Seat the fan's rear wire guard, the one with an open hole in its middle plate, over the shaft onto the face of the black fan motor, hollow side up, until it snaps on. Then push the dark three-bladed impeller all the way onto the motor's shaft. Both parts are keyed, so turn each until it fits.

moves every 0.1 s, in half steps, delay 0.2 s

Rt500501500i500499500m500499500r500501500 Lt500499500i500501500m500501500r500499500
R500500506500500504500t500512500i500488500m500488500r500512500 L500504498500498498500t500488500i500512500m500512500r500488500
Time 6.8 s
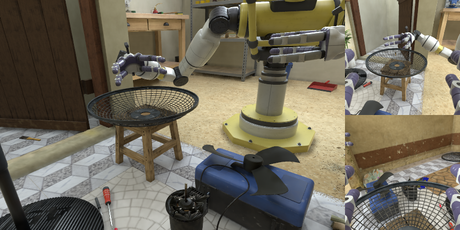C522 R458545508541507409409513460202t529383735i529616735m471616735r471384735e508583653 L595519463409507542541498591202t529617735i529383734m471383734r471617734e735597482

R502502516500500508500 L498512494500496496500t500488500i500512500m500512500r500488500
R505504532500500516500t500509499i500490499m500490499r500510499 L494522490502490494500t500490500i500511500m500511500r500489500
R507506548500500524500t500506499i500490499m500490499r500510499 L490536486502484490500t500494500i500511500m500511500r500489500
R507506562501498532500t500505500i500489500m500489500r500511500 L490546484502480486500t500495500i500511500m500511500r500489500
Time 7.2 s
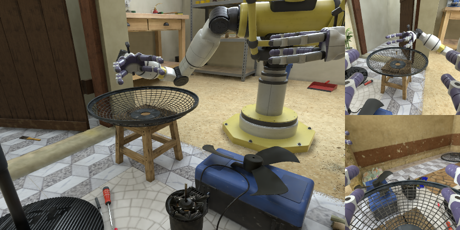C522 R458546511540509409409507460182t529396735i529603735m471603735r471397735e510583655 L595521462408509538538496592182t529604735i529396735m471396735r471604735e736597482

R509506570501498536500t500506500i500488500m500488500r500512500 L488558478502476482500t500495500i500511500m500511500r500489500
R509510572501498538500t500508500i500488500m500488500r500512500 L486562474502474480500t500493500i500511500m500511500r500489500
R511510574501498538500t500508500i500488500m500488500r500512500 L484562474502474480500t500492500i500511500m500511500r500489500
R511508576503496538500t500508500i500488500m500488500r500512500 L484564474502474480500t500491500i500511500m500511500r500489500e504508514
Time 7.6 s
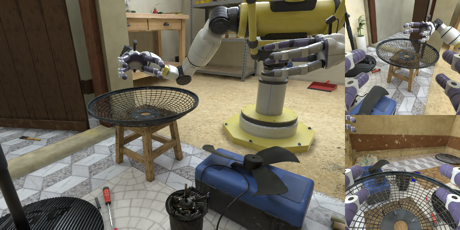C522 R459548525536519409409484461158t529405734i529588734m471588734r471412734e518582661 L592533457405519524523491597159t529596735i529411735m471411735r471589735e741599485

R511508576503496538500t500509500i500488500m500488500r500512500 L484564474502474480500t500491500i500511500m500511500r500489500
R511508574503498538500t500509500i500488500m500488500r500512500 L484564476502472480500t500491500i500512500m500512500r500489500
R511510576501498538500t500510500i500488500m500488500r500512500 L484564474502472478500t500491500i500512500m500512500r500488500
R511508576501498536500t500510500i500488500m500488500r500512500 L484562474502472478500t500491500i500512500m500512500r500488500
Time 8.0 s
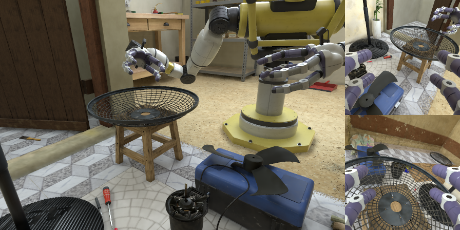C522 R461550541529529409418459461131t529417734i529573734m471573734r471427734e528582666 L588546451406532507503487599133t529584735i529425735m471425735r471575735e741601488

R511510578503498536500t500510500i500488500m500488500r500512500 L482562474502474478500t500491500i500512500m500512500r500488500
R511510580503500538500t500510500i500488500m500488500r500512500 L482564476502472478500t500490500i500512500m500512500r500488500
R511508578501500536500t500511500i500488500m500488500r500512500 L482562476502472478500t500491500i500512500m500512500r500488500
R511508580501500536500t500512500i500488500m500488500r500512500 L482562476502472478500t500489500i500505500m500505500r500495500
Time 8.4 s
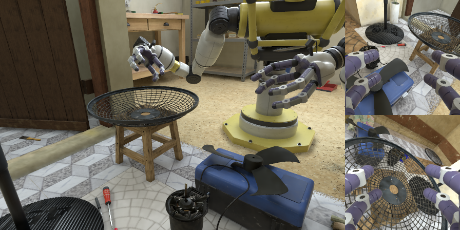C522 R463552557519536409432438461102t529430734i529558734m471558734r471442734e541584670 L585560445411545491483486598105t529571735i529441735m471441735r471560735e737602490

R511510582501500538500t500512500i500488500m500488500r500512500 L480564474502474478500t500488500i500505500m500505500r500495500
R513512580503502538500t500512500i500495500m500495500r500505500 L480564474502474478500t500488500i500504500m500504500r500496500
R513512580501502536500t500512500i500495500m500495500r500505500 L480566474502472478500t500499500i500502500m500502500r500498500
R513518578501500536500t500512500i500496500m500496500r500504500 L480564474502472478500t500495499i500511498m500511498r500489498
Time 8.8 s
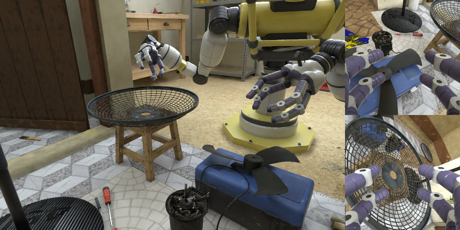C522 R465554573507540408451421462073t529446734i529544734m471544734r471456735e556586671 L582574439422558477464488593082t529556735i529448735m471448735r471552735e730603492

R511528572503500536500t500501500e560520477 L480564476502472478500t500494500i500501500m500501500r500499500
R511544562505498536500t500507498i500485497m500485497r500514497e572506491 L480562474502474478500t500492499i500507499m500507499r500493499
R511564552505498536500t500504499i500496499m500496499r500504499e582496499 L478564474500474478500t500498500i500496501m500496501r500504501
R509578532507496530500t500510498i500490497m500490497r500510497 L482558476500476480500
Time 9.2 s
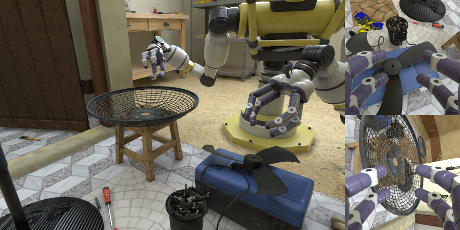C522 R467560589494541409474411462057t529455734i529538734m471538734r471462734e571589667 L578587433436569465446493584070t529550735i529454734m471454734r471547734e719602495

R506590514508496524500t500499501i500504501m500504501r500496501 L484554480502476482500
R504576498506496516500t500499502i500508502m500508502r500492502 L486536484500482486500i500498500
R502560496506496510500 L490528488500488490500e472488496
R500530498506498504500 L494514494500494494500
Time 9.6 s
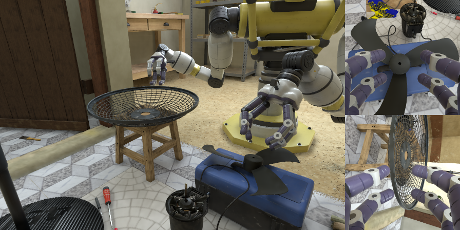C522 R468577592489541410493409459051t529459734i529536734m471536734r471464734e583593661 L576599428451576457433499574074t529550734i529451735m471451735r471549735e709601496

L498508498
R502502500
hold
hold
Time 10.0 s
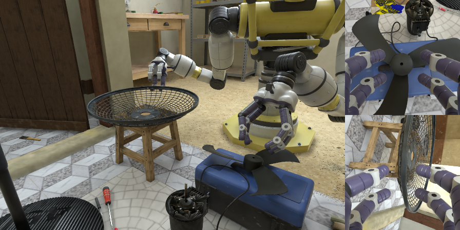C522 R468581592489543410495410457055t529460735i529541734m471541734r471459734e584593660 L575601427455577455431501572074t529550734i529450735m471451735r471550735e707600495

R498502492 L498506498
R498508482 L496516496
R497514468 L494532492
R495518460 L492542490
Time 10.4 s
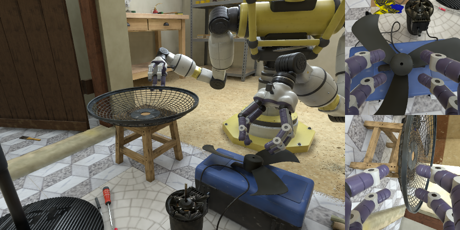C522 R468582591490544411495410457055t529460735i529541734m471541734r471459734e584594660 L575602426455577456431501572074t529550734i529450735m471451735r471550735e707600495

R495518458e498518472 L490546490e512506506
R495516462 L490544490
R495516468 L492538490
R495516470 L494536492
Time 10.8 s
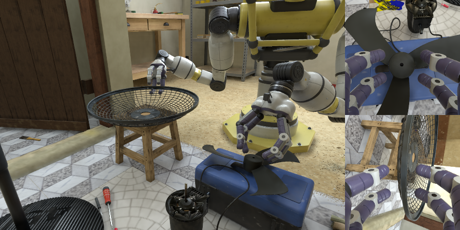C522 R467585582490544411495410457055t529460735i529541734m471541734r471459734e583597655 L573611424455578456431501572074t529550734i529450735m471451735r471550735e709601497

R498514472 L494528494
R498512472 L496526496
R498508482 L498518498
R498504492
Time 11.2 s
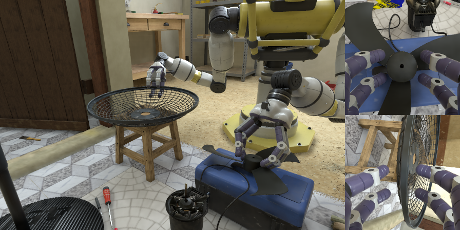C522 R466588576490544411495410457055t529460735i529541734m471541734r471459734e583599652 L571617423455577456431501572074t529550734i529450735m471451735r471550735e709602498

L500502500
hold
Lm500499500
hold
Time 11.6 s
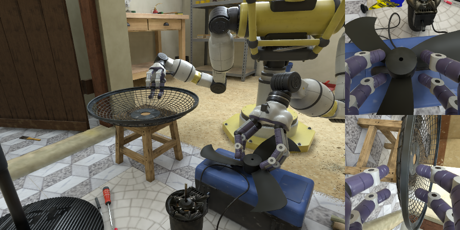C522 R466589575489544411495410457055t529460735i529541734m471541734r471459734e583599652 L571618423455577455431501572074t529550734i529450735m471451735r471550735e710602499

Rt500506500i500495500m500495500r500505500 Lt500495500i500505500m500505500r500495500
hold
Rt500506500i500495500m500495500r500505500 Lt500495500i500505500r500494500
Rt500506500i500495500m500495500r500505500 Lt500495500i500505500m500505500r500494500
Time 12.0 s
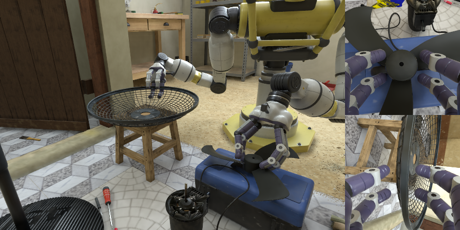C522 R466589575489544411495410457047t529465735i529537734m471537734r471463734e583599652 L571618423455577455431501572066t529546734i529454735m471454734r471546735e710602499

Rt500506500i500495500m500495500r500505500 Lt500495500i500505500m500505500r500494500
Rt500506500i500495500m500495500r500505500 Lt500495500i500505500m500505500r500494500
Rt500506500i500495500m500495500r500505500 Lt500495500i500505500m500505500r500494500
Rt500506500i500495500m500495500r500505500 Lt500495500i500500499m500505500r500495500
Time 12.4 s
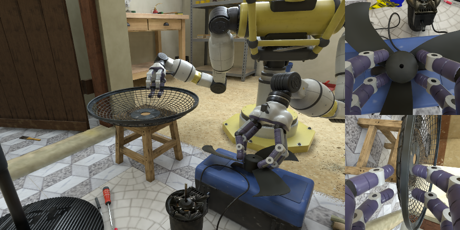C522 R466589575489544411495410457034t529472735i529531734m471531734r471469734e583599652 L571618423455577455431501572055t529540734i529459735m471459734r471539735e710602499

Rt500506500i500495500m500495500r500505500 Lt500495500i500499500m500505500r500499500
Rt500506500i500495500m500495500r500505500 Lt500495500m500500501
Rt500506500i500495500m500495500r500505500 Lt500499500m500499500
Rt500506500i500495500m500495500r500505500 Lt500494498i500511497m500510497r500488497
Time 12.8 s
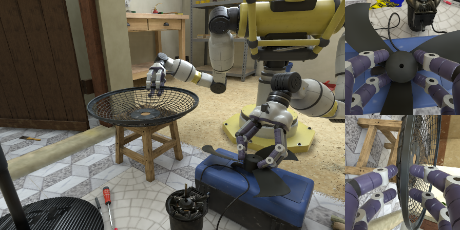C522 R466589575489544411495410457019t529480735i529525734m471525734r471475734e583599652 L571618423454577456431501572051t529535735i529458735m471463735r471537735e710602499

Rt500506500i500495500m500495500r500505500 Lt500487495i500523493m500522493r500477492
Rt500502500i500495500m500495500r500505500 Lt500480493i500531490m500531489r500469489
Rt500500499i500495500m500495500r500505500
Ri500495500m500495500r500505500 Li500529491
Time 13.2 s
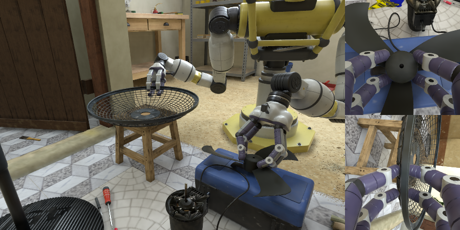C522 R466589576489544411495410457008t529486735i529519734m471519734r471481734e583599652 L571618423454577456431501572046t530533734i529461734m471465734r471534734e710602499

Ri500495500m500495500r500505500
Ri500495500m500495500r500501500
Ri500495500m500495500
Rt500503499i500496498m500496498r500505498
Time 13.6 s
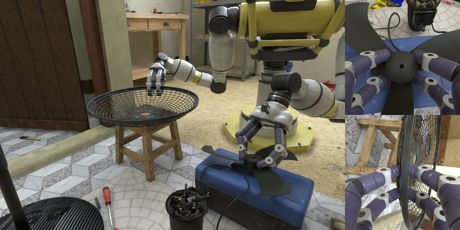C522 R466589575489544411495410457003t529485735i529513735m471513735r471485735e583599652 L571618423454577456431501572046t530533734i529461734m471465734r471534734e710602499

Rt500511495i500487493m500487493r500517493
Rt500515494i500481491m500481491r500523490
L500494500
R502498502496500500500 L500480500e496494488
R500496502490500502500m500482491r500519491 L498460500e490490482
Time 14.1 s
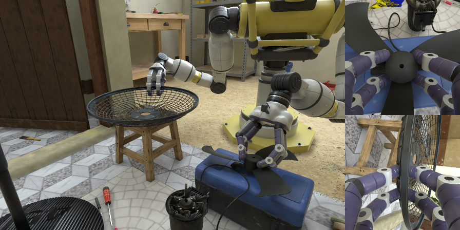C522 R466589575489544411495410456000t529487734i529511734m471511734r471487734e583599652 L571618423454577456431501572046t530533734i529461734m471465734r471534734e710602499

R500496502484500502500i500482491 L500440500e482484480
R500496502482500502500 L502426500e478482480
R500494504482500502500i500481491m500481491 L506420498e478478476
R500490502482502502500t500512495r500519492 L512416496500500500500e484480472
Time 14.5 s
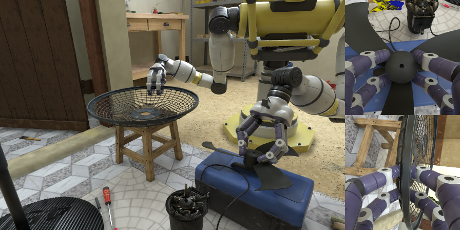C522 R466588575489538408496407463000t529487734i529512734m471512734r471487734e585601648 L571610423454577455431501572046t530533734i529461734m471465734r471534734e707600495

R500484502486500502500t500514493i500477489m500478489r500522490 L524414492498502502500e493482470
R500478500490500502500t500516493i500474487m500474487r500525489 L540412489498504502500e507486470
R500472498490500500500t500517492i500471485m500471485r500527487 L554412487498506504500e521488470
R500472498488500500500m500471486 L564410483496508504500e529488467
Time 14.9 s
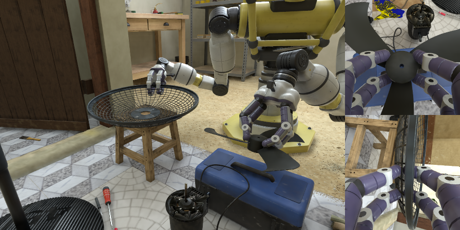C522 R466586576489531406497405469000t529487733i529513734m471513734r471487733e585602647 L575593422453576455432501573046t530533734i529461734m471465734r471534734e707596490

R500474500m500471485 L568412483496508504500e533488465
R500476502488500502500m500471486 L566418485498506504500e531486467
R500476500 L562422483498506504500e525486468
R502478500 L552434485498504504500e520486472
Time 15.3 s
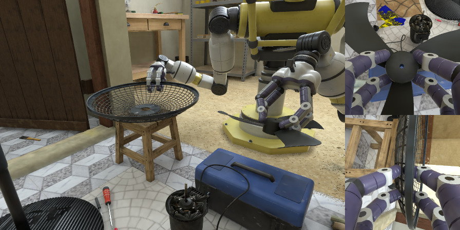C522 R466581576489531405496405470000t529488733i529513734m471513734r471487733e584601648 L588575419447573456436500577046t530533734i529461734m471465734r471534734e714594483

R500482498 L538454489498504502500
R500488500 L522472494
hold
R500496500486500502500
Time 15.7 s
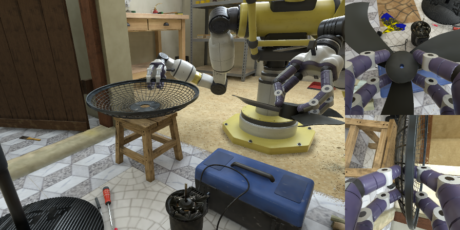C522 R466577576488530405496405470000t529488733i529513734m471513734r471487733e583601649 L597563417444571457439500579046t530533734i529461734m471465734r471534734e717592479

hold
hold
R496498486488498500500
R493498468486494500500
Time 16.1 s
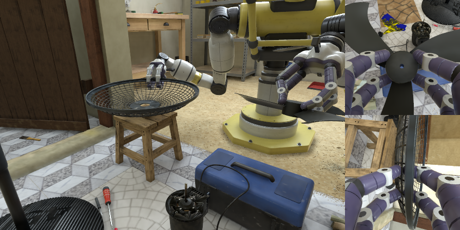C522 R466577576488529405497404472000t530488733i529512734m471512734r471487733e584601649 L598562417444571457439500579046t530533734i529461734m471465734r471534734e717592479

R487498440488492502500e464516473
R485496422488490502500e453520469
R482496406490490502500e443522461
R482496400490488502500e439524455
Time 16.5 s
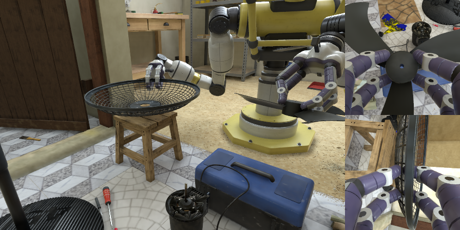C522 R464577567492527404498404473000t530488733i529512734m471513734r471487733e577603646 L598562417444571457439500579046t530533734i529461734m471465734r471534734e717592479

R480496396490490502500m500470485r500526488e439522449
R482498396490490500500e441522447
R486498394488492500500e447522441
R492498396488492502500e459520441
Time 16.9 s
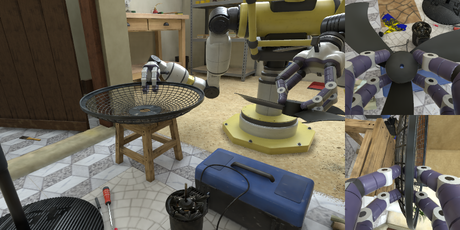C522 R461577547501527404500404473000t530488733i529513734m471512734r471487733e563607640 L598562417444571457439500579046t530533734i529461734m471465734r471534734e717592479

R500498398490494502500e473520438
R508498398490496500500e483520434
R516502398e497522432
R522502396488500500500e511522430
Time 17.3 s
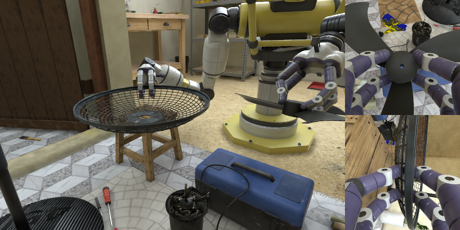C522 R460577525508527404503404473000t530488733i529512734m471512734r471487733e553610631 L598562417444571457439500579046t530533734i529461734m471465734r471534734e717592479

R532502399488502500500e525522430
R538502401488504500500e537520427
R548506407488506500500e553520431
R552506409488506500500e563516431
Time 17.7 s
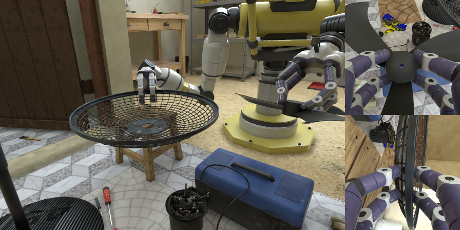C522 R465578504509527404503404473000t530488733i529512734m471512734r471487733e554614620 L598562417444571457439500579046t530533734i529461734m471465734r471534734e717592479

R559506411488506498500e569514431
R559506413488508498500e573510431
R563508411488508498500e581508431
R563508417488508500500e587502435
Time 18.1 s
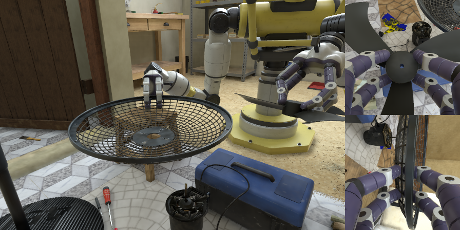C522 R475580485506527404502404473000t530488733i529512734m471512734r471487733e565617609 L597562417444571457439500579046t530533734i529461734m471465734r471534734e717592479

R569508421488508500500e599496436
R571512427488510498500e601490450
R575516431488510498500e588484497
R577516435488512500500e563480545
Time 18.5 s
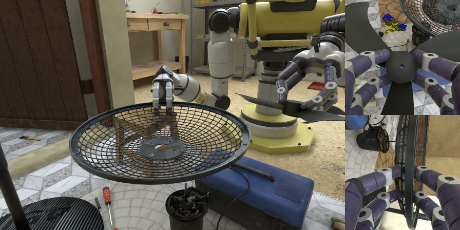C522 R488583469500526404501404474000t530488733i529512734m471512734r471487733e582618597 L598562417444571457439500579046t530533734i529461734m471465734r471534734e717592479

R577516441488512500500e545478569
R579518445486512498500e537476567
R573522451486510500500e531476561
R565530457486506500500e519478558
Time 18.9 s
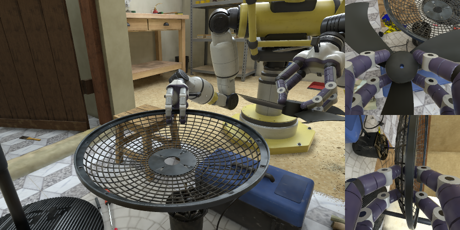C522 R502588455490527404498404473000t530488733i529512734m471512734r471487733e592615606 L598562417444571457439500579046t530533734i529461734m471465734r471534734e716592478

R546540471486502500500e491482562
R528546484488500500500e461484575
R512546496e439486579
R506542500e445488567
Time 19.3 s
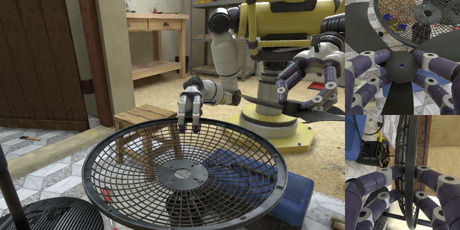C522 R512595447485526405496403474000t530488733i529512734m471512734r471487733e595613614 L598562417444571457439500579046t530533734i529461734m471465734r471534734e717592479

R502538502t500516493i500471485m500470484e459490551
R502532502e471490539
R500516502e474492528
Re478492522
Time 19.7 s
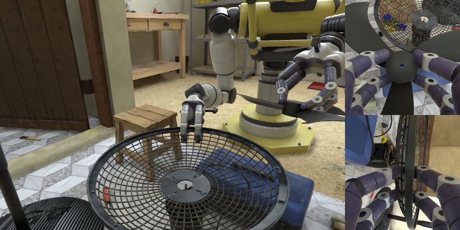C522 R513605447485526405495403475000t530488733i529512734m471512734r471487733e590612622 L598562417444571457439500579046t530533734i529461734m471465734r471534734e717592479

Re482496516
Re482496514
R502494498488500502500e484496514
Re482498514
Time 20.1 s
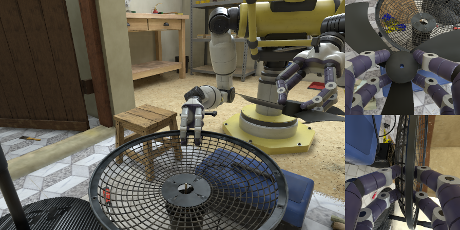C522 R513606447486526404496403475000t530488733i529512734m471512734r471487733e590611622 L598562417444571457439500579046t530533734i529461734m471465734r471534734e717592479

R502496498e480494516
R504506498e480492518
R504520498492500502500e482492520
R504532498e482492520
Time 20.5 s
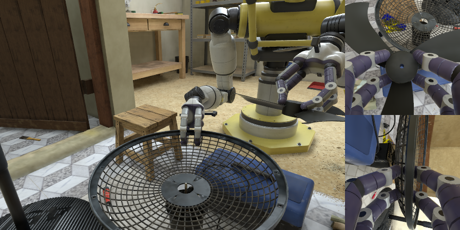C522 R513607447486525404496403475000t530488733i529512734m471512734r471487733e590611622 L598562417444571457439500579046t530533734i529461734m471465734r471534734e717592479

R504534498492500502500e480492520
R504530498e478492522
R504526500492502502500e476494522
R504520500e474494522
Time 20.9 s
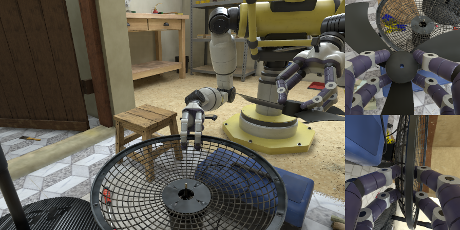C522 R513614447486527405496404474000t530488733i529512734m471512734r471487733e591611623 L598562417444571457439500579046t530533734i529461734m471465734r471534734e717592479

R504516498e474494518
R504508496494498502500i500470485r500525489e480496506
R502502498500498500500e488500492
R502496498504500500500e494504478
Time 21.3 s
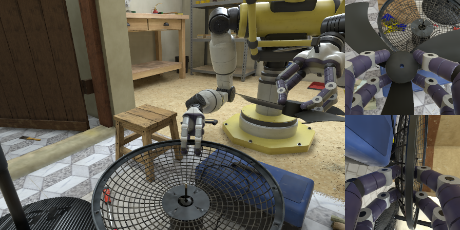C522 R514619447485528405496404473000t530488733i529512734m471512734r471487733e591611624 L598562417444571457439500579046t530533734i529461734m471465734r471534734e717592479

R502496498506500500500m500469484e496506472
R500496498504500500500e494502480
Re492500490
Re490498498
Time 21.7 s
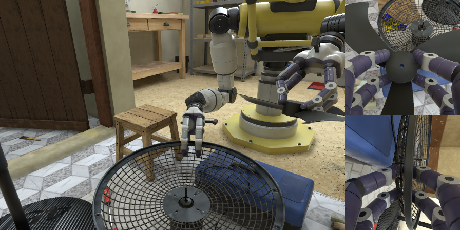C522 R514619447486535407495406466000t530488733i529511734m471511734r471487733e592612619 L598562417444571457439500579046t530533734i529461734m471465734r471534734e717592479

Re492500500
Re492500498
Re492500496
R500502498506500500500t500512495i500478489m500477489r500519492e494500496
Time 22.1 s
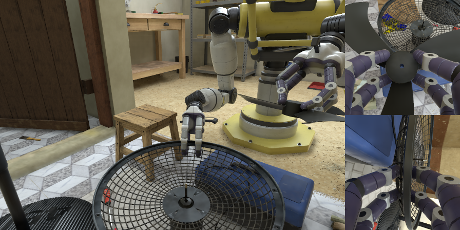C522 R514619447486535407495406465000t530487733i529511734m471511734r471487733e592612619 L598562417444571457439500579046t530533734i529461734m471465734r471534734e717592479

R500500498508502500500t500504499i500492497m500492497r500507498e494502490
R500498500508502498500t500499500i500501500m500501500r500499500e498502488
R500500498508500498500t500497500i500503500m500503500r500497500
R500496498510498498500t500495500i500504500m500504500r500495500e502506472
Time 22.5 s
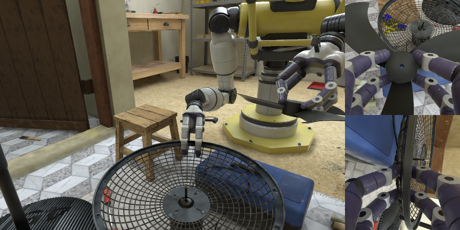C522 R514619447485539409494408461000t530487734i529512734m471512734r471487734e591612618 L598562417444571457439500579046t530533734i529461734m471465734r471534734e717592479

R500496498512500498500t500483500i500519500m500519500r500482500
R500496500512500498500t500474500i500529500m500529500r500470499
R500498500512500498500t500478501m500524500r500473500e486508478 Li501528491m501528490r501470489
R500498502508500498500r500487501e466508499
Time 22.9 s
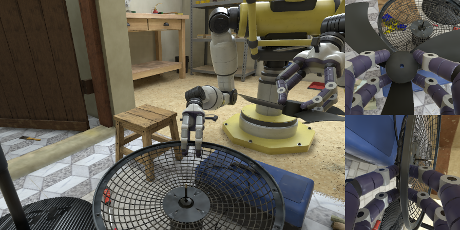C522 R514619447486545412493411455026t530473734i529525734m471525734r471474734e592613612 L598562417444571457439500579046t530533734i529461734m471465734r471534734e717592479

R500492512506492500500e431506531
R500484526502484500500e405500556
R501474542500474500500r500501500e381492574
R503472552500466498500e367482582
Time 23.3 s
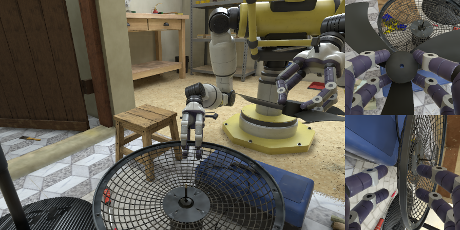C522 R514618448489550414494414450061t530457735i529543734m471543734r471455735e580614616 L598562417444571457439500579046t530533734i529461734m471465734r471534734e717592479

R503466556500462498500e359474580
R503460554500462498500e365468570
R503444540500470500500e387474544
R502422524498480498500e410484512
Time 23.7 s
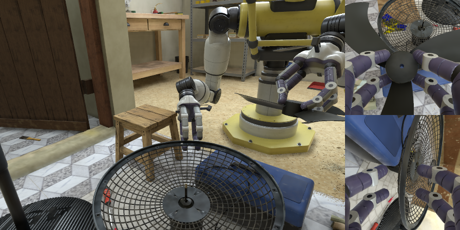C522 R516611459507550414505414450061t530457735i529543734m471543734r471456735e556610631 L598562417444571457439500579046t530533734i529461734m471465734r471534734e717592479

R500408500500494494500e434500473
R496412480502506488500e457514441 L500498500
R495442458502516480500e491524420
R493474446502522474500e521530414
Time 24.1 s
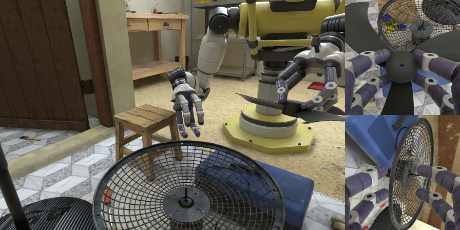C522 R516596462517550415507413450061t530457735i529543734m471543734r471456735e542609628 L598562417444571457439500579046t530533734i529461734m471465734r471534734e717592479

R493498440502524472500e541530415
R493502440502526474500
R493502442504528474500
R493504440504528474500
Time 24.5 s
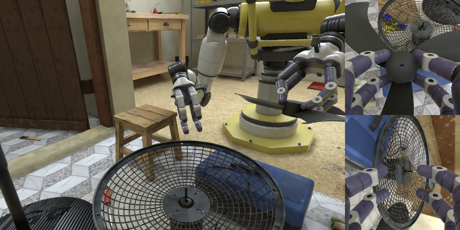C522 R514591451513549414484415449061t530457735i529543734m471543734r471456735e548615610 L598562417444571457439500579046t530533734i529461734m471465734r471534734e717592479

R493502440504528474500
R493504442504528474500e563512411
R493502442504530474500e566508407
R493502440504530474500e564504407
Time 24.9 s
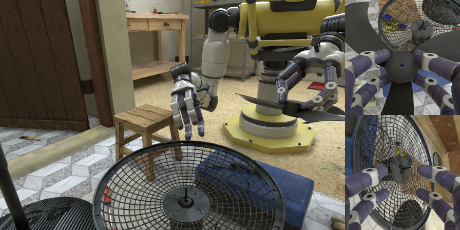C522 R512592439506550414458423452061t530457735i529543734m471543734r471456735e558618593 L598562417444571457439500579046t530533734i529461734m471465734r471534734e717592479

R491502440504528474500e558498407
R493502442504528474500e558494409
R493504442504528474500
R493504442504530474500
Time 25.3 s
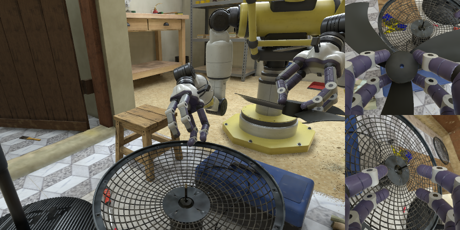C522 R510592427499552414435435461061t530457735i529543734m471543734r471456735e570618573 L598562417444571457439500579046t530533734i529461734m471465734r471534734e717592479

R493502440504530474500
R493502442506528474500e529480426 Lt499481493i501528491m501528490r501471489
R491502442506528476500e503484442 Li501528491m501528490r501471489
R491502442504528476500e489488450 Li501528491m501528490r501471489
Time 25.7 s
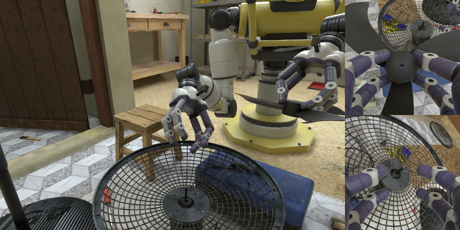C522 R509593415494554416417451474061t530457735i529543734m471543734r471456735e578614556 L598562417444571457439500579046t530533734i529461734m471465734r471534734e717592479

R493502442504528474500e491486448 Li501528491m501528490r501471489
R491502442504528474500e503480440 Li501528491m501528490r501471489
R493498440504528474500e503478438 Li501528491m501528490r501471489
R491504442504528476500e495480442 Li501528491m501528490r501471489
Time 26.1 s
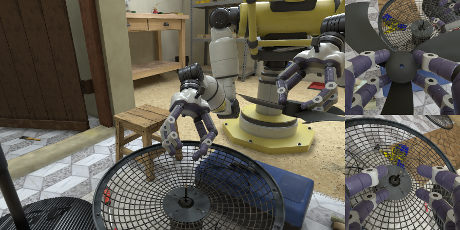C522 R507594403489559420405469490061t530457735i529543734m471543734r471456735e577611544 L598562417444571457439500579046t529533734i529461734m471465734r471534734e717592479

R489506442504528476500e501476442 Li501528491m501528490r501471489
R491508442502526476500e495476446 Li501528491m501528490r501471489
R493526448502524476500e489484466 Li501528491m501528490r501471489
R493556456504522480500e498492482 Li501528491m501528490r501471490
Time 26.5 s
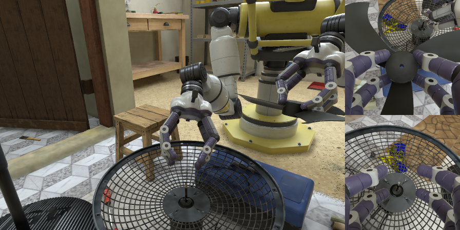C522 R505595391486564424401488508061t530457735i529543734m471543734r471456735e576606531 L598562417444571457439500579046t529533734i529461734m471465734r471534734e717592479

R495572470500514488500
R498578488
R498580502498502500500
R500574502
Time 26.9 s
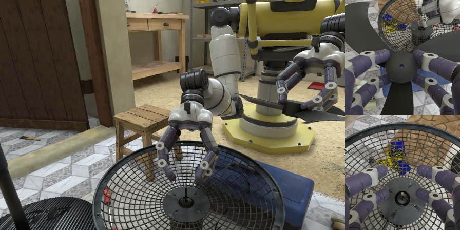C522 R504606383485567428402500521061t530457735i529543734m471543734r471456735e577605530 L598562417444571457439500579046t529533734i529461734m471465734r471534734e717592479

R500554502
R500536502
R500524502
R500522502
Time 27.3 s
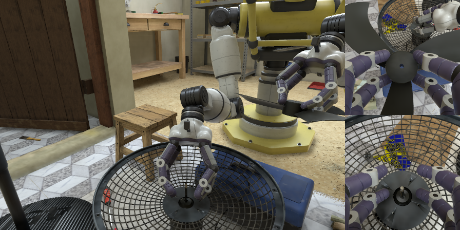C522 R503619383485567427402500521061t530457735i529543734m471543734r471456735e578607534 L598562417444571457439500579046t529533734i529461734m471465734r471534734e717592479

R500520502
R500524502
R500530502
R500536502m500501501
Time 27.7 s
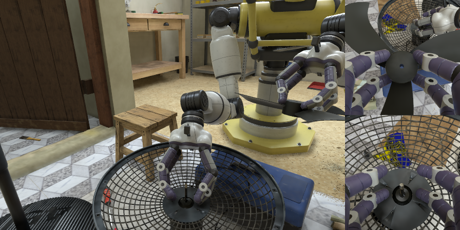C522 R503621383484566427402500521061t530457735i529543734m471543734r471456734e579608536 L598562417444571457439500579046t529533734i529461734m471465734r471534734e717592479

R500538502r500501501
Rm500501502
hold
Rr500502502
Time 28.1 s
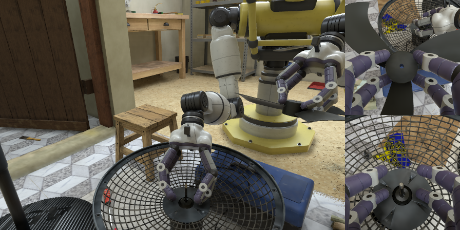C522 R503622383484566427402500521061t530457735i529543734m471543734r471455734e579608536 L598562417444571457439500579046t529533734i529461734m471465734r471534734e717592479

R502534500t500494500i500507501m500508502r500496502 L500500498
R502520500m500509502r500495502 L504510494502502498500
R500504502i500505500m500510502r500493501 L508524488502504496500
R500474502m500511502r500492502 L514544482504508494500
R500444500m500512502r500491501 L518562476506512492500
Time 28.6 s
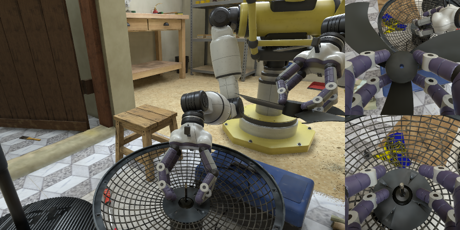C522 R504622383484567427402500521072t530451735i529549735m471544734r471456734e579608535 L598564416444572458439500580046t529533734i529461734m471465734r471534734e718592479

R500420498m500503500r500498500 L524576472508514490500
R502418500m500497499r500501499 L525584470510516488500e546500493
R510420506502494500500m500495499r500502499 L524590472510516488500
R522424512502486500500e476492480 L522586474508512490500
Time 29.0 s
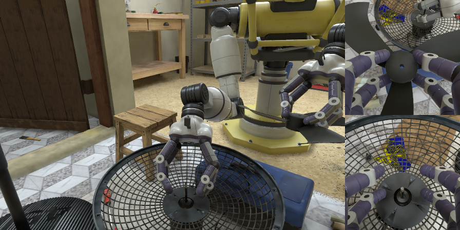C522 R504610383484566427402500521073t530451735i529550734m471554736r471448735e578605530 L602577412446577466447500585046t529533734i529461734m471465734r471534734e725593478

R542438519500476500500 L514584480506510492500
R560454527500466500500 L510582484504508492500
R573470533500460498500 L502578488504504492500
R573478535500458498500 L498574494504502494500
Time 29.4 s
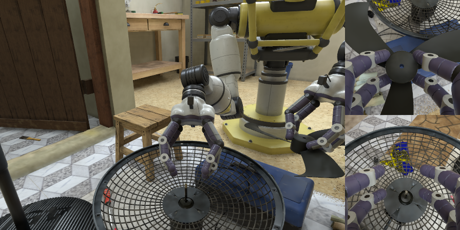C522 R511596386492566426401499510074t530451735i529550734m471550735r471450735e574605529 L605595407449582475455499589046t529533734i529461734m471465734r471534734e731594478

R577482533500458498500 L494570496502500496500
R577484533502456496500 L492568498500500496500e508510514
R577484533502456496500 L492560500500498496500
R575482535502456496500 L494554500
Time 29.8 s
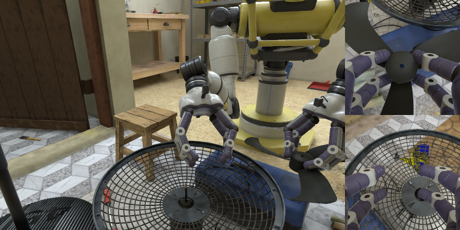C522 R527591393511566426401498483074t530451735i529550734m471550735r471450735e571607533 L605610405452585479457498590046t529533734i529461734m471465734r471534734e731596481

R577484535502456496500 L496540502
R575484531500456496500 L498526502
R572484529500458498500e444500503 L500514502
R566486527502462498500e414502513 L500510500
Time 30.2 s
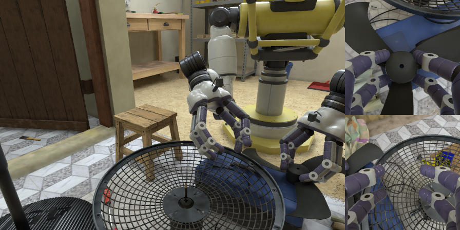C522 R543587400532566432410499456074t530451735i529550734m471550735r471450735e566607533 L604621405454586479456499590046t529533734i529461734m471465734r471534734e732597483

R548490523502470496500e410500518
R534494517502476496500e426498513 L500508500
R516498510e456500509
R506500504e482500502
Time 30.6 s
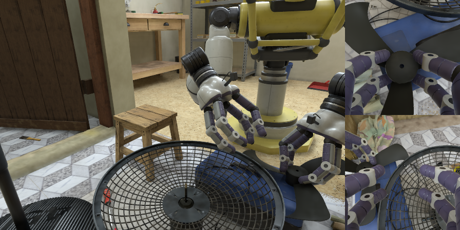C522 R556585406546566441422498438074t530451735i529550734m471550735r471450735e551607536 L604621405454586478456499590046t529533734i529461734m471465734r471534734e732597484

hold
hold
L500506500502500496500t500485495i501522494m501521494r501478493
L498504498504500492500t500495498i500507498m500507498r500492498
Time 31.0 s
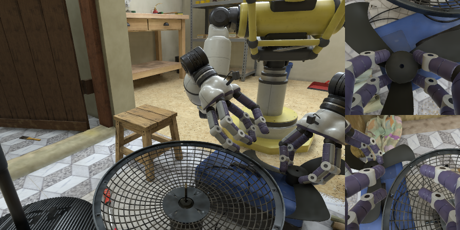C522 R558584407549566443424500434074t530451735i529550734m471550735r471450735e549607536 L604621405454586478456499590046t529533734i529461734m471465734r471534734e732597483

Lt500501500i500499500m500499500r500501500
L500500500502500498500t500503500i500497500m500497500r500503500
L502490502t500505500i500496500m500495500r500505500
L504474502t500519500i500483500m500482500r500519500
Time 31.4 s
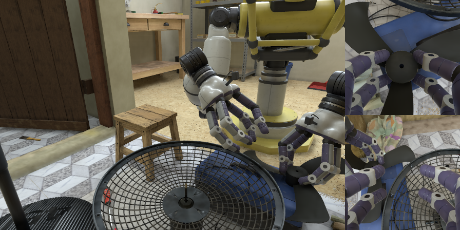C522 R558584407549566443425500434074t530451735i529550734m471550735r471450735e549607536 L604621405457588480456499590050t530534734i529459734m471464734r471536734e729596481

L506458504t500519500i500485500m500482500r500519500
L508450504i500491500m500488500r500513500
L506448504t500504500i500499500r500504500
L506448506e496484480
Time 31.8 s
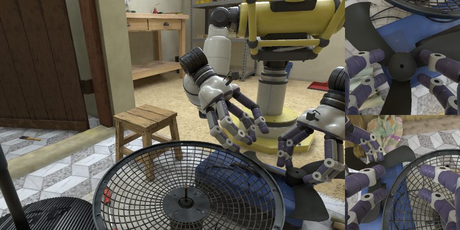C522 R558584407549566443425500434074t530451735i529550734m471550735r471450735e549607536 L605615406457588480456499590083t530554734i529445734m471447734r471554735e729595480

L508446518500496500500e500492488
L513446530496492504500
L515454552492484508500
R502500500 L517468570490478510500
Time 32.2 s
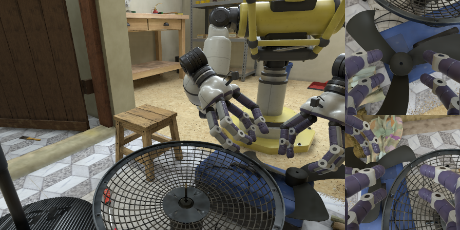C522 R558584407549566443425500434074t530451735i529550734m471550735r471450735e549607536 L606604408456587478454499589085t530555734i529445734m471445734r471555735e729594478

R512502500502496502500e476498506 L517478586488474512500
R526506498504494504500e450496511 L518486590486472514500m500500501
R546510497506490508500e428488507 L518488592484470514500
R562516499508486510500e438486497 L516490592486470514500
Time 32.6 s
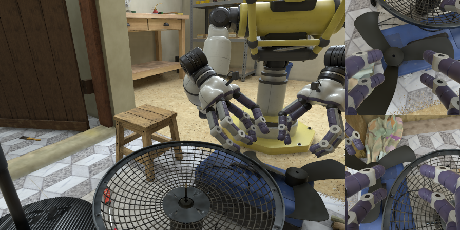C522 R559585407550567445426500433074t530451735i529550734m471550735r471450735e544607537 L610597422454581464440502580085t530555734i529445734m471445734r471555735e733603493

R574518499508482510500e440478485 L516488592486472514500
R582520499510480510500e458476475 L516488590486472514500
R580522497510480510500e469474467 L515488586486472514500
R580522497510482510500e469472463 L513488578488476512500
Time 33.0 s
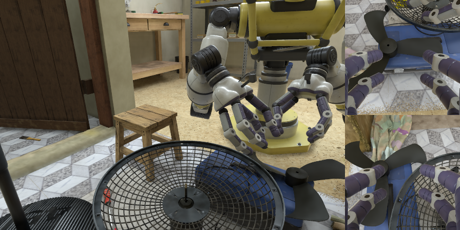C522 R572589407549574453432498426074t530451735i529550734m471550735r471450735e532603534 L614594439455571446424502565085t530556734i529445734m471445735r471555735e737612513

R570528499510484510500e479476466 L511494558490482510500
R566532499508484508500 L507496540494488506500
R560536499506484506500 L502498520498494502500
R550538497506488506500
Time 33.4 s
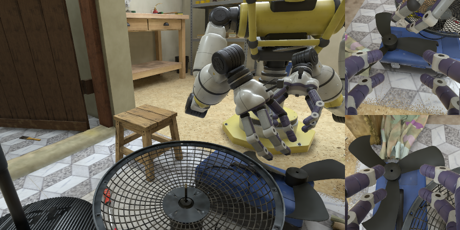C522 R588594407547581465442499419074t530451735i529550734m471550735r471450735e529598527 L616591453459562433415500552085t530556734i529445734m471445735r471555735e738616528

R540532499506490504500
R528522500504494504500 L500502500
R512510500
hold
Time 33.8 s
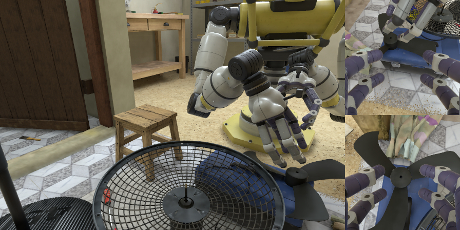C522 R598601407546585473449500414074t530451735i529550734m471550735r471450735e532597523 L617590454460562432414500551085t530556734i529445734m471445735r471555735e738616528

R500500500
hold
R500502500
R502512498502500502500
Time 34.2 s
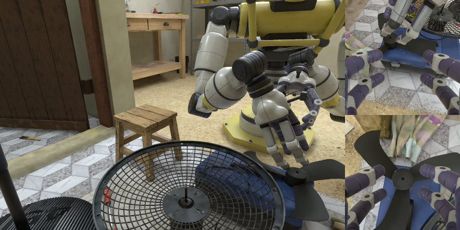C522 R599602407545585473449500414074t530451735i529550734m471550735r471450735e533597523 L617591454460562432414500551085t530556734i529445734m471445735r471555735e738616528

R504526496502500504500
R508540494504500508500
R510552494506502510500
R512550494506502510500
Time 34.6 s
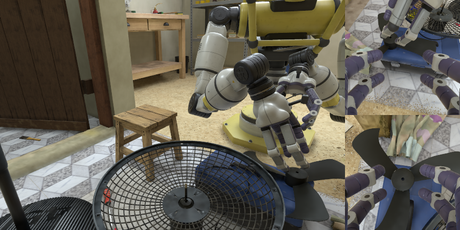C522 R599607406543587475449500414074t530451735i529550734m471550735r471450735e533597523 L617591454460562432414500551085t530556734i529445734m471445735r471555735e738616528

R508544494504502508500
R506536494502500506500
R506532496502500506500
R506528496502502506500
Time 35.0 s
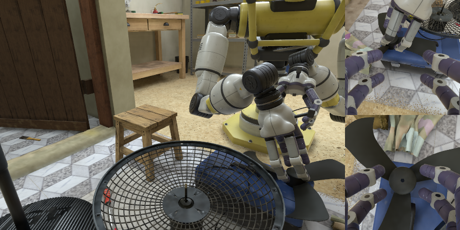C522 R601617405538590478448501414074t530451735i529550734m471550735r471450735e535597522 L617591454460562432414500551085t530556734i529445734m471445735r471555735e738616528

R504522498
R502514498
R498508500500500502500
hold
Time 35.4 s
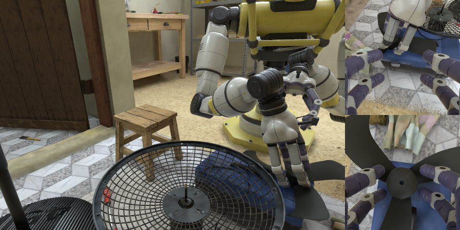C522 R602621404536591479448500415074t530450735i529550734m471550735r471450735e536597522 L617591454460562432414500551085t530556734i529445734m471445735r471555735e738616528

hold
Rt500505500i500496501m500494500r500505500
hold
Ri500495500m500494499r500505500
Rt500505500i500494500m500494500r500505500
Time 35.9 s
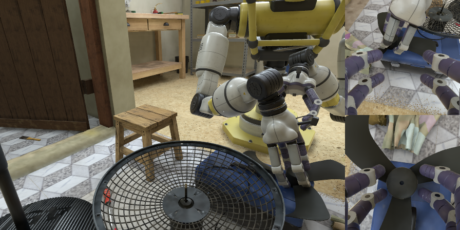C522 R602621404536591479448501415068t530454734i529548735m471546735r471453735e536597522 L617591454460562432414500551085t530556734i529445734m471445735r471555735e738616528

Rt500505500m500494500r500505500
Rt500505500i500495500m500495500r500505500
Rt500505500i500494500m500494500r500505500
Rt500505500m500495500r500505500
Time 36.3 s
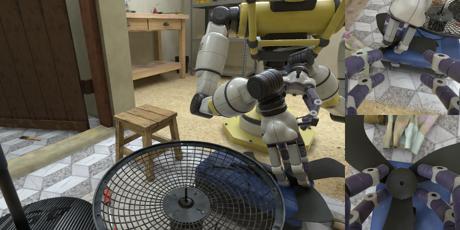C522 R602621404535591478448499415058t530460734i529544735m471539735r471459735e536597522 L617591454460562432414500551085t530556734i529445734m471445735r471555735e738616528

Rt500505500i500495500m500495500r500505500
Rt500505500i500495500m500495500r500499500
Rt500505500i500495500m500499500
Rt500499500i500494500
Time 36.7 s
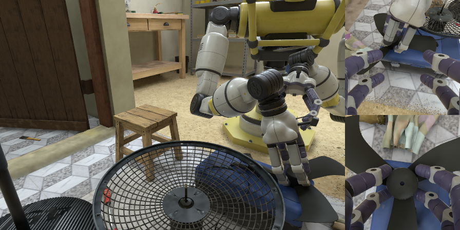C522 R602621404535591478448499415048t530466735i529539735m471534735r471462735e536597522 L617591454460562432414500551085t530556734i529445734m471445735r471555735e738616528

Ri500494500
Ri500494500
Ri500494500
Rt500504499i500494498m500494498r500506499
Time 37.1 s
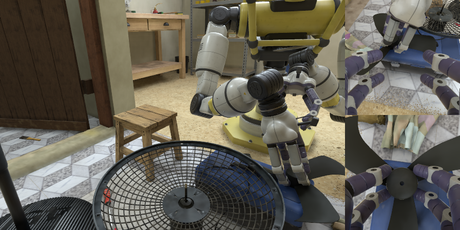C522 R602621404535591478448499415045t530465735i529535735m471534735r471461735e536597522 L617591454460562432414500551085t530556734i529445734m471445735r471555735e738616528

Rt500512496i500484494m500483494r500517495
Rt500520493i500474490m500473490r500527491
R502494502t499521493i500471489m500472490r500529490
R502482502t499520493r500527491
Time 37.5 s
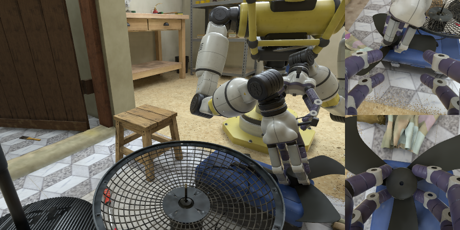C522 R602622404535591478448500415040t530467734i529532734m471530733r471464733e536597522 L617591454460562432414500551085t530556734i529445734m471445735r471555735e738616528

R504462500
R504446498
R502434500
R498428500500500500500e473470464
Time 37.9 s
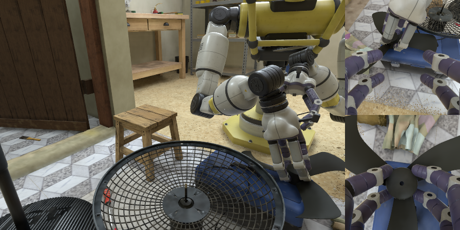C522 R602615405535591478448500415038t530468733i529532734m471530734r471466733e537596519 L617591454460562432414500551085t530556734i529445734m471445735r471555735e738616528

R490424498500500498500e437454463
R472420494498500494500e409442470
R458426493496498490500e398442484
R448432491494498486500e414458497
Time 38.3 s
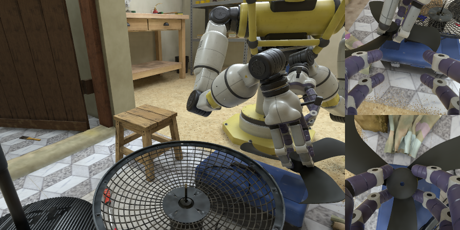C522 R600601404536590476447499415037t530469733i529532733m471530734r471466734e527588513 L617591454460562432414500551085t530556734i529445734m471445735r471555735e738616528

R454448493496498486500e446480507
R464460495496498488500
R480476496 L500498500
R490490498
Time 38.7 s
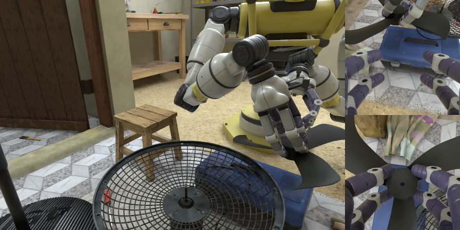C522 R592589403543586473448500415037t530469733i529532733m471530734r471466734e514582514 L617591454460562432414500551085t530556734i529445734m471445735r471555735e738616528

hold
hold
R486500498500502500500
R470500495500504500500
R444502489500506502500
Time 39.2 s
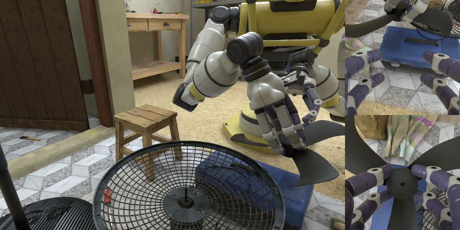C522 R591588402544586473448500415037t530469733i529532733m471530734r471466734e513582514 L617591454460562432414500551085t530556734i529445734m471445735r471555735e737616528

R428502487500508502500
R412502485500508502500m500473489
R406502484502510502500
R400502482502512504500
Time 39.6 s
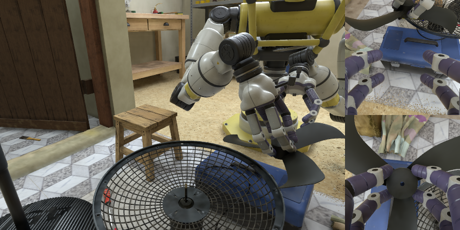C522 R578589400541586472444499417037t530469733i529532733m471530734r471466734e507580517 L617591454460562432414500551085t530556734i529445734m471445735r471555735e738616528

R404502482500510504500
R402504482500510506500
R400504482502512506500
R402502484502512508500
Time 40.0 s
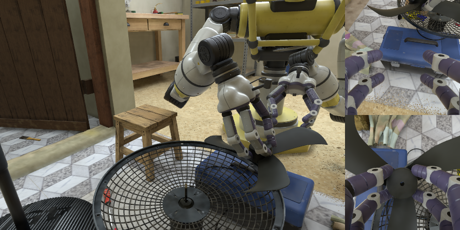C522 R558589396538587470439499421037t530469733i529531733m471529734r471466734e499577519 L617591454460562432414500551085t530556734i529445734m471445735r471555735e738616528

R402502484502512508500
R404502484502510508500
R402502482504512510500
R406500482504512510500
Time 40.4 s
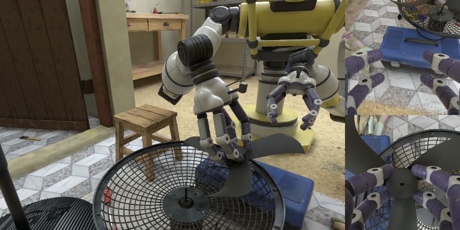C522 R538591392533589469433499426037t530469733i529531733m471529734r471466734e493572520 L617591454460562432414500551085t530556734i529445734m471445735r471555735e738616528

R402502482504512512500
R404502482504510510500
R410506484504510510500
R428518487502510510500
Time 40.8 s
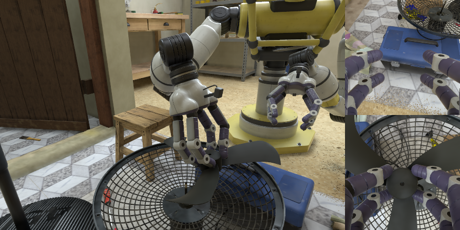C522 R518591389526592471428498430037t530469733i529531733m471529734r471466734e488566518 L617591454460562432414500551085t530556734i529445734m471445735r471555735e737616528

R452530491
R480534496500504506500
R494530498
R502516500
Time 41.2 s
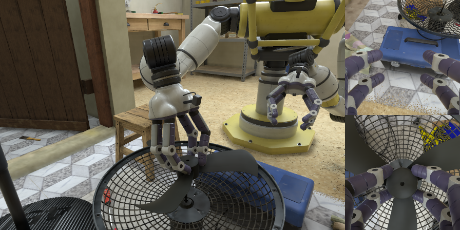C522 R504596386521594472425497434037t530469733i529531733m471529734r471466734e486564518 L617591454460562432414500551085t530556734i529445734m471445735r471555735e737616528

hold
hold
R502498500
hold
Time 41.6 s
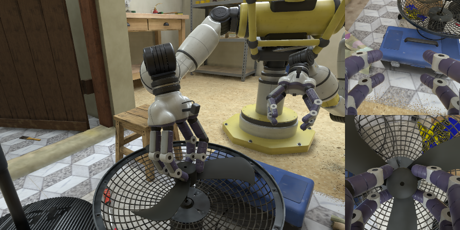C522 R504599386519594472425495434037t530469733i529531733m471529734r471466734e486565519 L617591454460562432414500551085t530556734i529445734m471445735r471555735e737616528

hold
hold
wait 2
R500506500500498498500
R500514500
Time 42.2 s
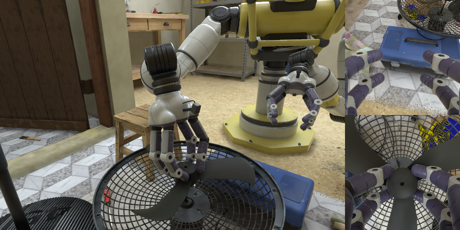C522 R504599386519594472425495434037t530469733i529531733m471529734r471466734e486565519 L617591454460562432414500551085t530556734i529445734m471445735r471555735e737616528

R500518500
R502514500
R500510500i501473491m501472488r501526491
R500510500
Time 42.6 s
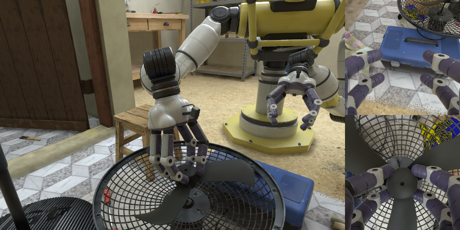C522 R504602386520594472425496434037t530469733i529531733m471529734r471466734e487566520 L617591454460562432414500551085t530556734i529445734m471445735r471555735e737616528

R500506500
R500504498
hold
R502502500
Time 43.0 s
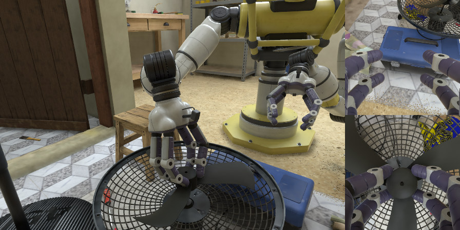C522 R504604386520594472425496434037t530468733i529531733m471529734r471465734e487566520 L617591454460562432414500551085t530556734i529445734m471445735r471555735e737616528

R502502502
R502504504
hold
R500504504
R498506502
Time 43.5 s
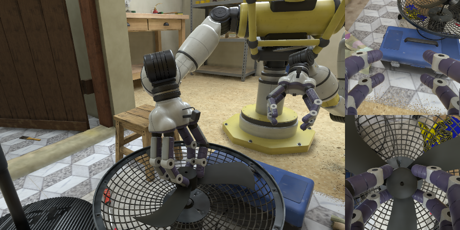C522 R504604386520594472425496434037t530468733i529531733m471529734r471465734e487567520 L617591454460562432414500551085t530556734i529445734m471445735r471555735e738616528

R496506502
R496506500
R498508498
R500510500
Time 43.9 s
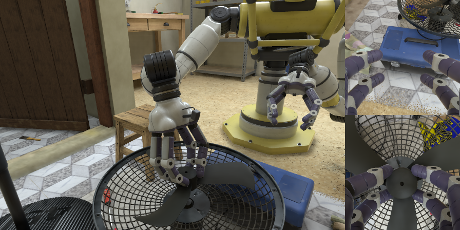C522 R504604386520594471425496434037t530468733i529531733m471529734r471465734e487567520 L617591454460562432414500551085t530556734i529445734m471445735r471555735e738616528

R500512500
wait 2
R500506502t499518494i501474491m501473489r501527490
R500502500
R498498500
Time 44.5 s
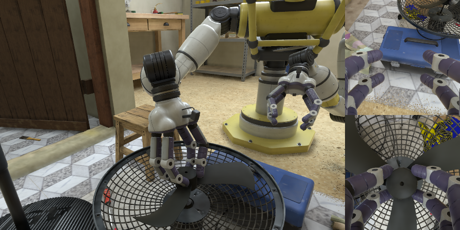C522 R504604386520594472425496434037t530468734i529531733m471529733r471465734e487567520 L617591454460562432414500551085t530556734i529445734m471445735r471555735e738616528

R498496500
hold
hold
R500500500
R500502500
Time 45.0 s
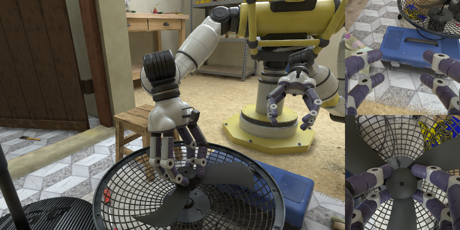C522 R504604386520594472425496434037t530468734i529531733m471529733r471465734e487566520 L617591454460562432414500551085t530556734i529445734m471445735r471555735e737616528

R500504500
R500504500
R500504502
R500504502
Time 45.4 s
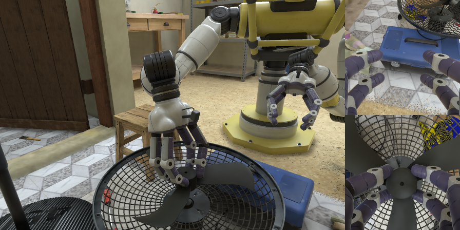C522 R504604386520594472425496434037t530468734i529531733m471529733r471465734e487567520 L617591454460562432414500551085t530556734i529445734m471445735r471555735e737616528

R500502500
hold
hold
hold
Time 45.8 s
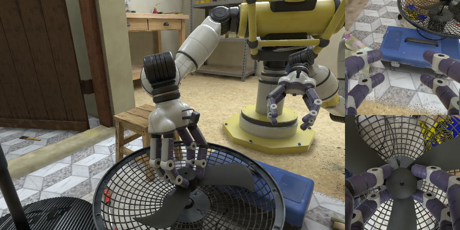C522 R504605386520594472425496434037t530468734i529531733m471529733r471465734e487567520 L617591454460562432414500551085t530556734i529445734m471445735r471555735e737616528

Ri501474491m501473489r501527490
R500500500i501474491m501473489r501527490
R500510500i501474491m501473489r501527490
R500524500i501474491m501473489r501527490
R500536500i501474491m501473489r501527490
R500538500i501474491m501473489r501527490
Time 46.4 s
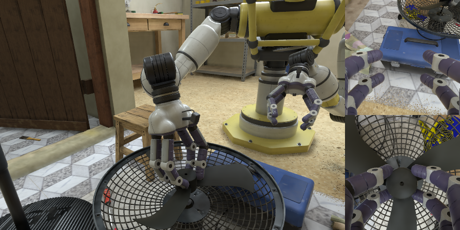C522 R504607386520594472425496434037t530468734i529531733m471529733r471465734e488567521 L617591454460562432414500551085t530556734i529445734m471445735r471555735e737616528

R500534500i501474491m501473489r501527490
R500534502i501474491m501473489r501527490
R500528502i501474491m501473489r501527490
R500518500i501474491m501473489r501527490
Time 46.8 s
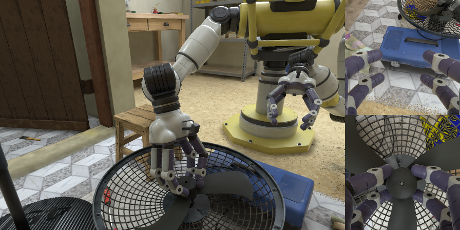C522 R504615386520594472425496434037t530468734i529531733m471529733r471465734e489570522 L617591454460562432414500551085t530556734i529445734m471445735r471555735e737616528

R500508500i501474491m501473489r501527490
R500508500i501474491m501473489r501527490
R500510500i501474491m501473489r501527490
R500512500i501475491m501473489r501527490
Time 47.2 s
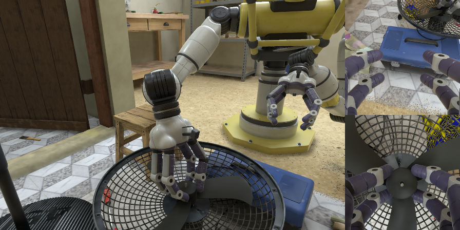C522 R504618386520594472425496434037t530468734i529531733m471529733r471465734e489571523 L617591454460562432414500551085t530556734i529445734m471445735r471555735e737616528

Ri501475491m501473489r501527490
Ri501475491m501473489r501527490
Ri502475492m501473490r502527491
Ri502475492m502473489r502527490
Ri502475492m502473489r502527490
R500508500i502475492m502473489r502527490
R500504500i502475492m502473489r502527490
R500502500i502475492m502473489r502527490
R500500500i502475492m502473489r502527490
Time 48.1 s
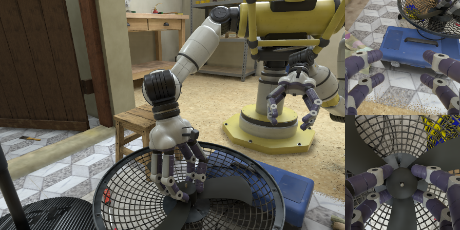C522 R504618386520594472425496434037t530468734i529531733m471529733r471465733e489571523 L617591454460562432414500551085t530556734i529445734m471445735r471555735e738616528

R502498500i502475492m502473489r502527490
Ri502475492m502473489r502527490
R500496500i502475492m502473489r502527490
Ri502475491m502473489r502527490
Ri502475491m502473489r502527490
Ri502475492m502473489r502527490
R502498500t499514495i501481494m501479492r501521493
Rt500505499i500493499m500493498r500507498
R500500500t500499500i500501500m500501500r500499500
Rt500497500i500503500m500503500r500497500
R500498500t500495500i500505500m500505500r500495500
R500488502t499482500i500519500m500521500r500482500
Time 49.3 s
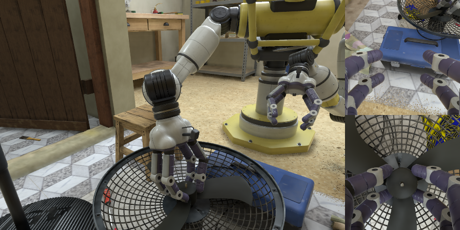C522 R504618386520594472425496434040t531467734i529532734m471531734r471464734e489571523 L617591454460562432414500551085t530556734i529445734m471445735r471555735e737616528

R498474502t499479500i500524500m500528500r500475500
R496460504t499486500i500517500m500518500r500486500
R496450504i500506500m500506500r500497500e486480494
R496448506r500503501
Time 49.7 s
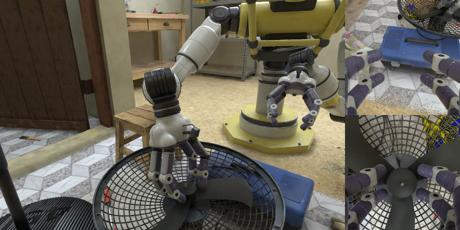C522 R503615386520594471425495434081t530447734i529553734m471554734r471443734e488570523 L617591454460562432414500551085t530556734i529445734m471445735r471555735e737616528

R496448508
R498444516500500496500
R502436524496500494500
R507436544492500492500
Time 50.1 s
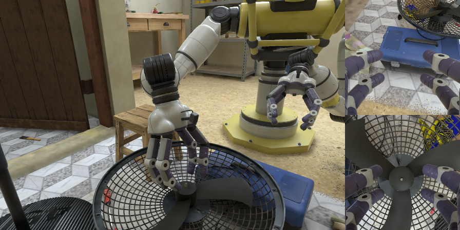C522 R503604388519594471425495434085t529445734i529555734m471556734r471444735e485567522 L617591454460562432414500551085t530556734i529445734m471445735r471555735e738616529

R515440564488498490500
R521446580486498488500
R523450586484498484500
R523456584486498484500
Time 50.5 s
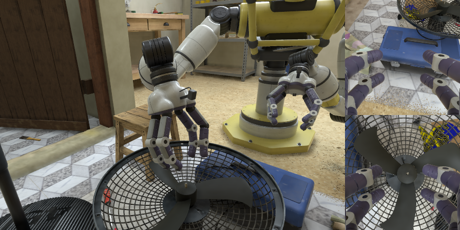C522 R505590398523590464425493435085t529445734i529555734m471556734r471445735e480570535 L617591454460562433414500551085t530556734i529445734m471445735r471555735e738616528

R521462574488498486500
R517472554492498488500
R511482536496496490500
R504494518
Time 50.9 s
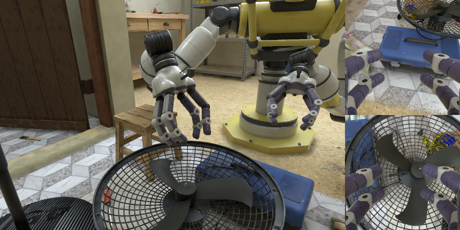C522 R510581413530583453424491436085t529445734i529555734m471556734r471445735e478576552 L617591454459562433414500551085t530556734i529445734m471445735r471555735e738616528

R502498506
hold
hold
hold
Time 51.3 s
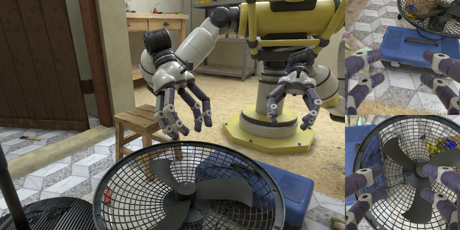C522 R511579416533582453424493435085t529445734i529555734m471556734r471445735e477577554 L617591454460562432414500551085t530556734i529445734m471445735r471555735e738616529

R500500500500500500500
hold
hold
hold
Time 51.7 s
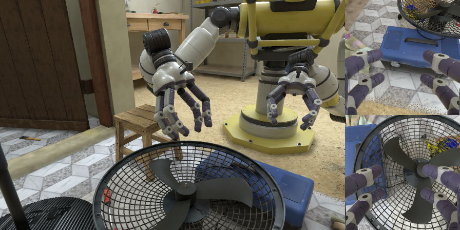C522 R511579416533582453424493435085t529445734i529555734m471556734r471445735e477577553 L617591454460562432414500551085t530556734i529445734m471445735r471555735e737616528

hold
hold
hold
hold
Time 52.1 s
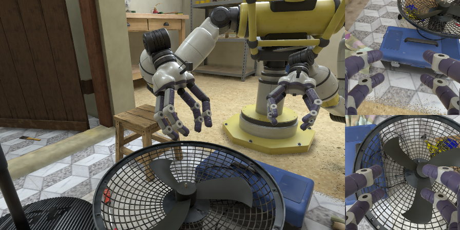C522 R511579416533582453424493435085t529445734i529555734m471556734r471445735e477577553 L617591454460562432414500551085t530556734i529445734m471445735r471555735e737616528

hold
hold
hold
hold
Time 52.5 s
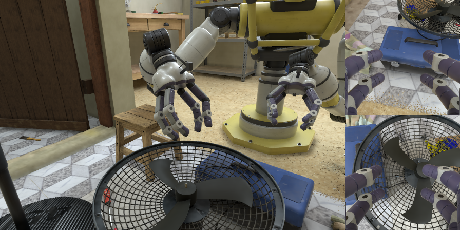C522 R511579416533582453424493435085t529445734i529555734m471556734r471445735e477577553 L617591454460562432414500551085t530556734i529445734m471445735r471555735e737616528

done
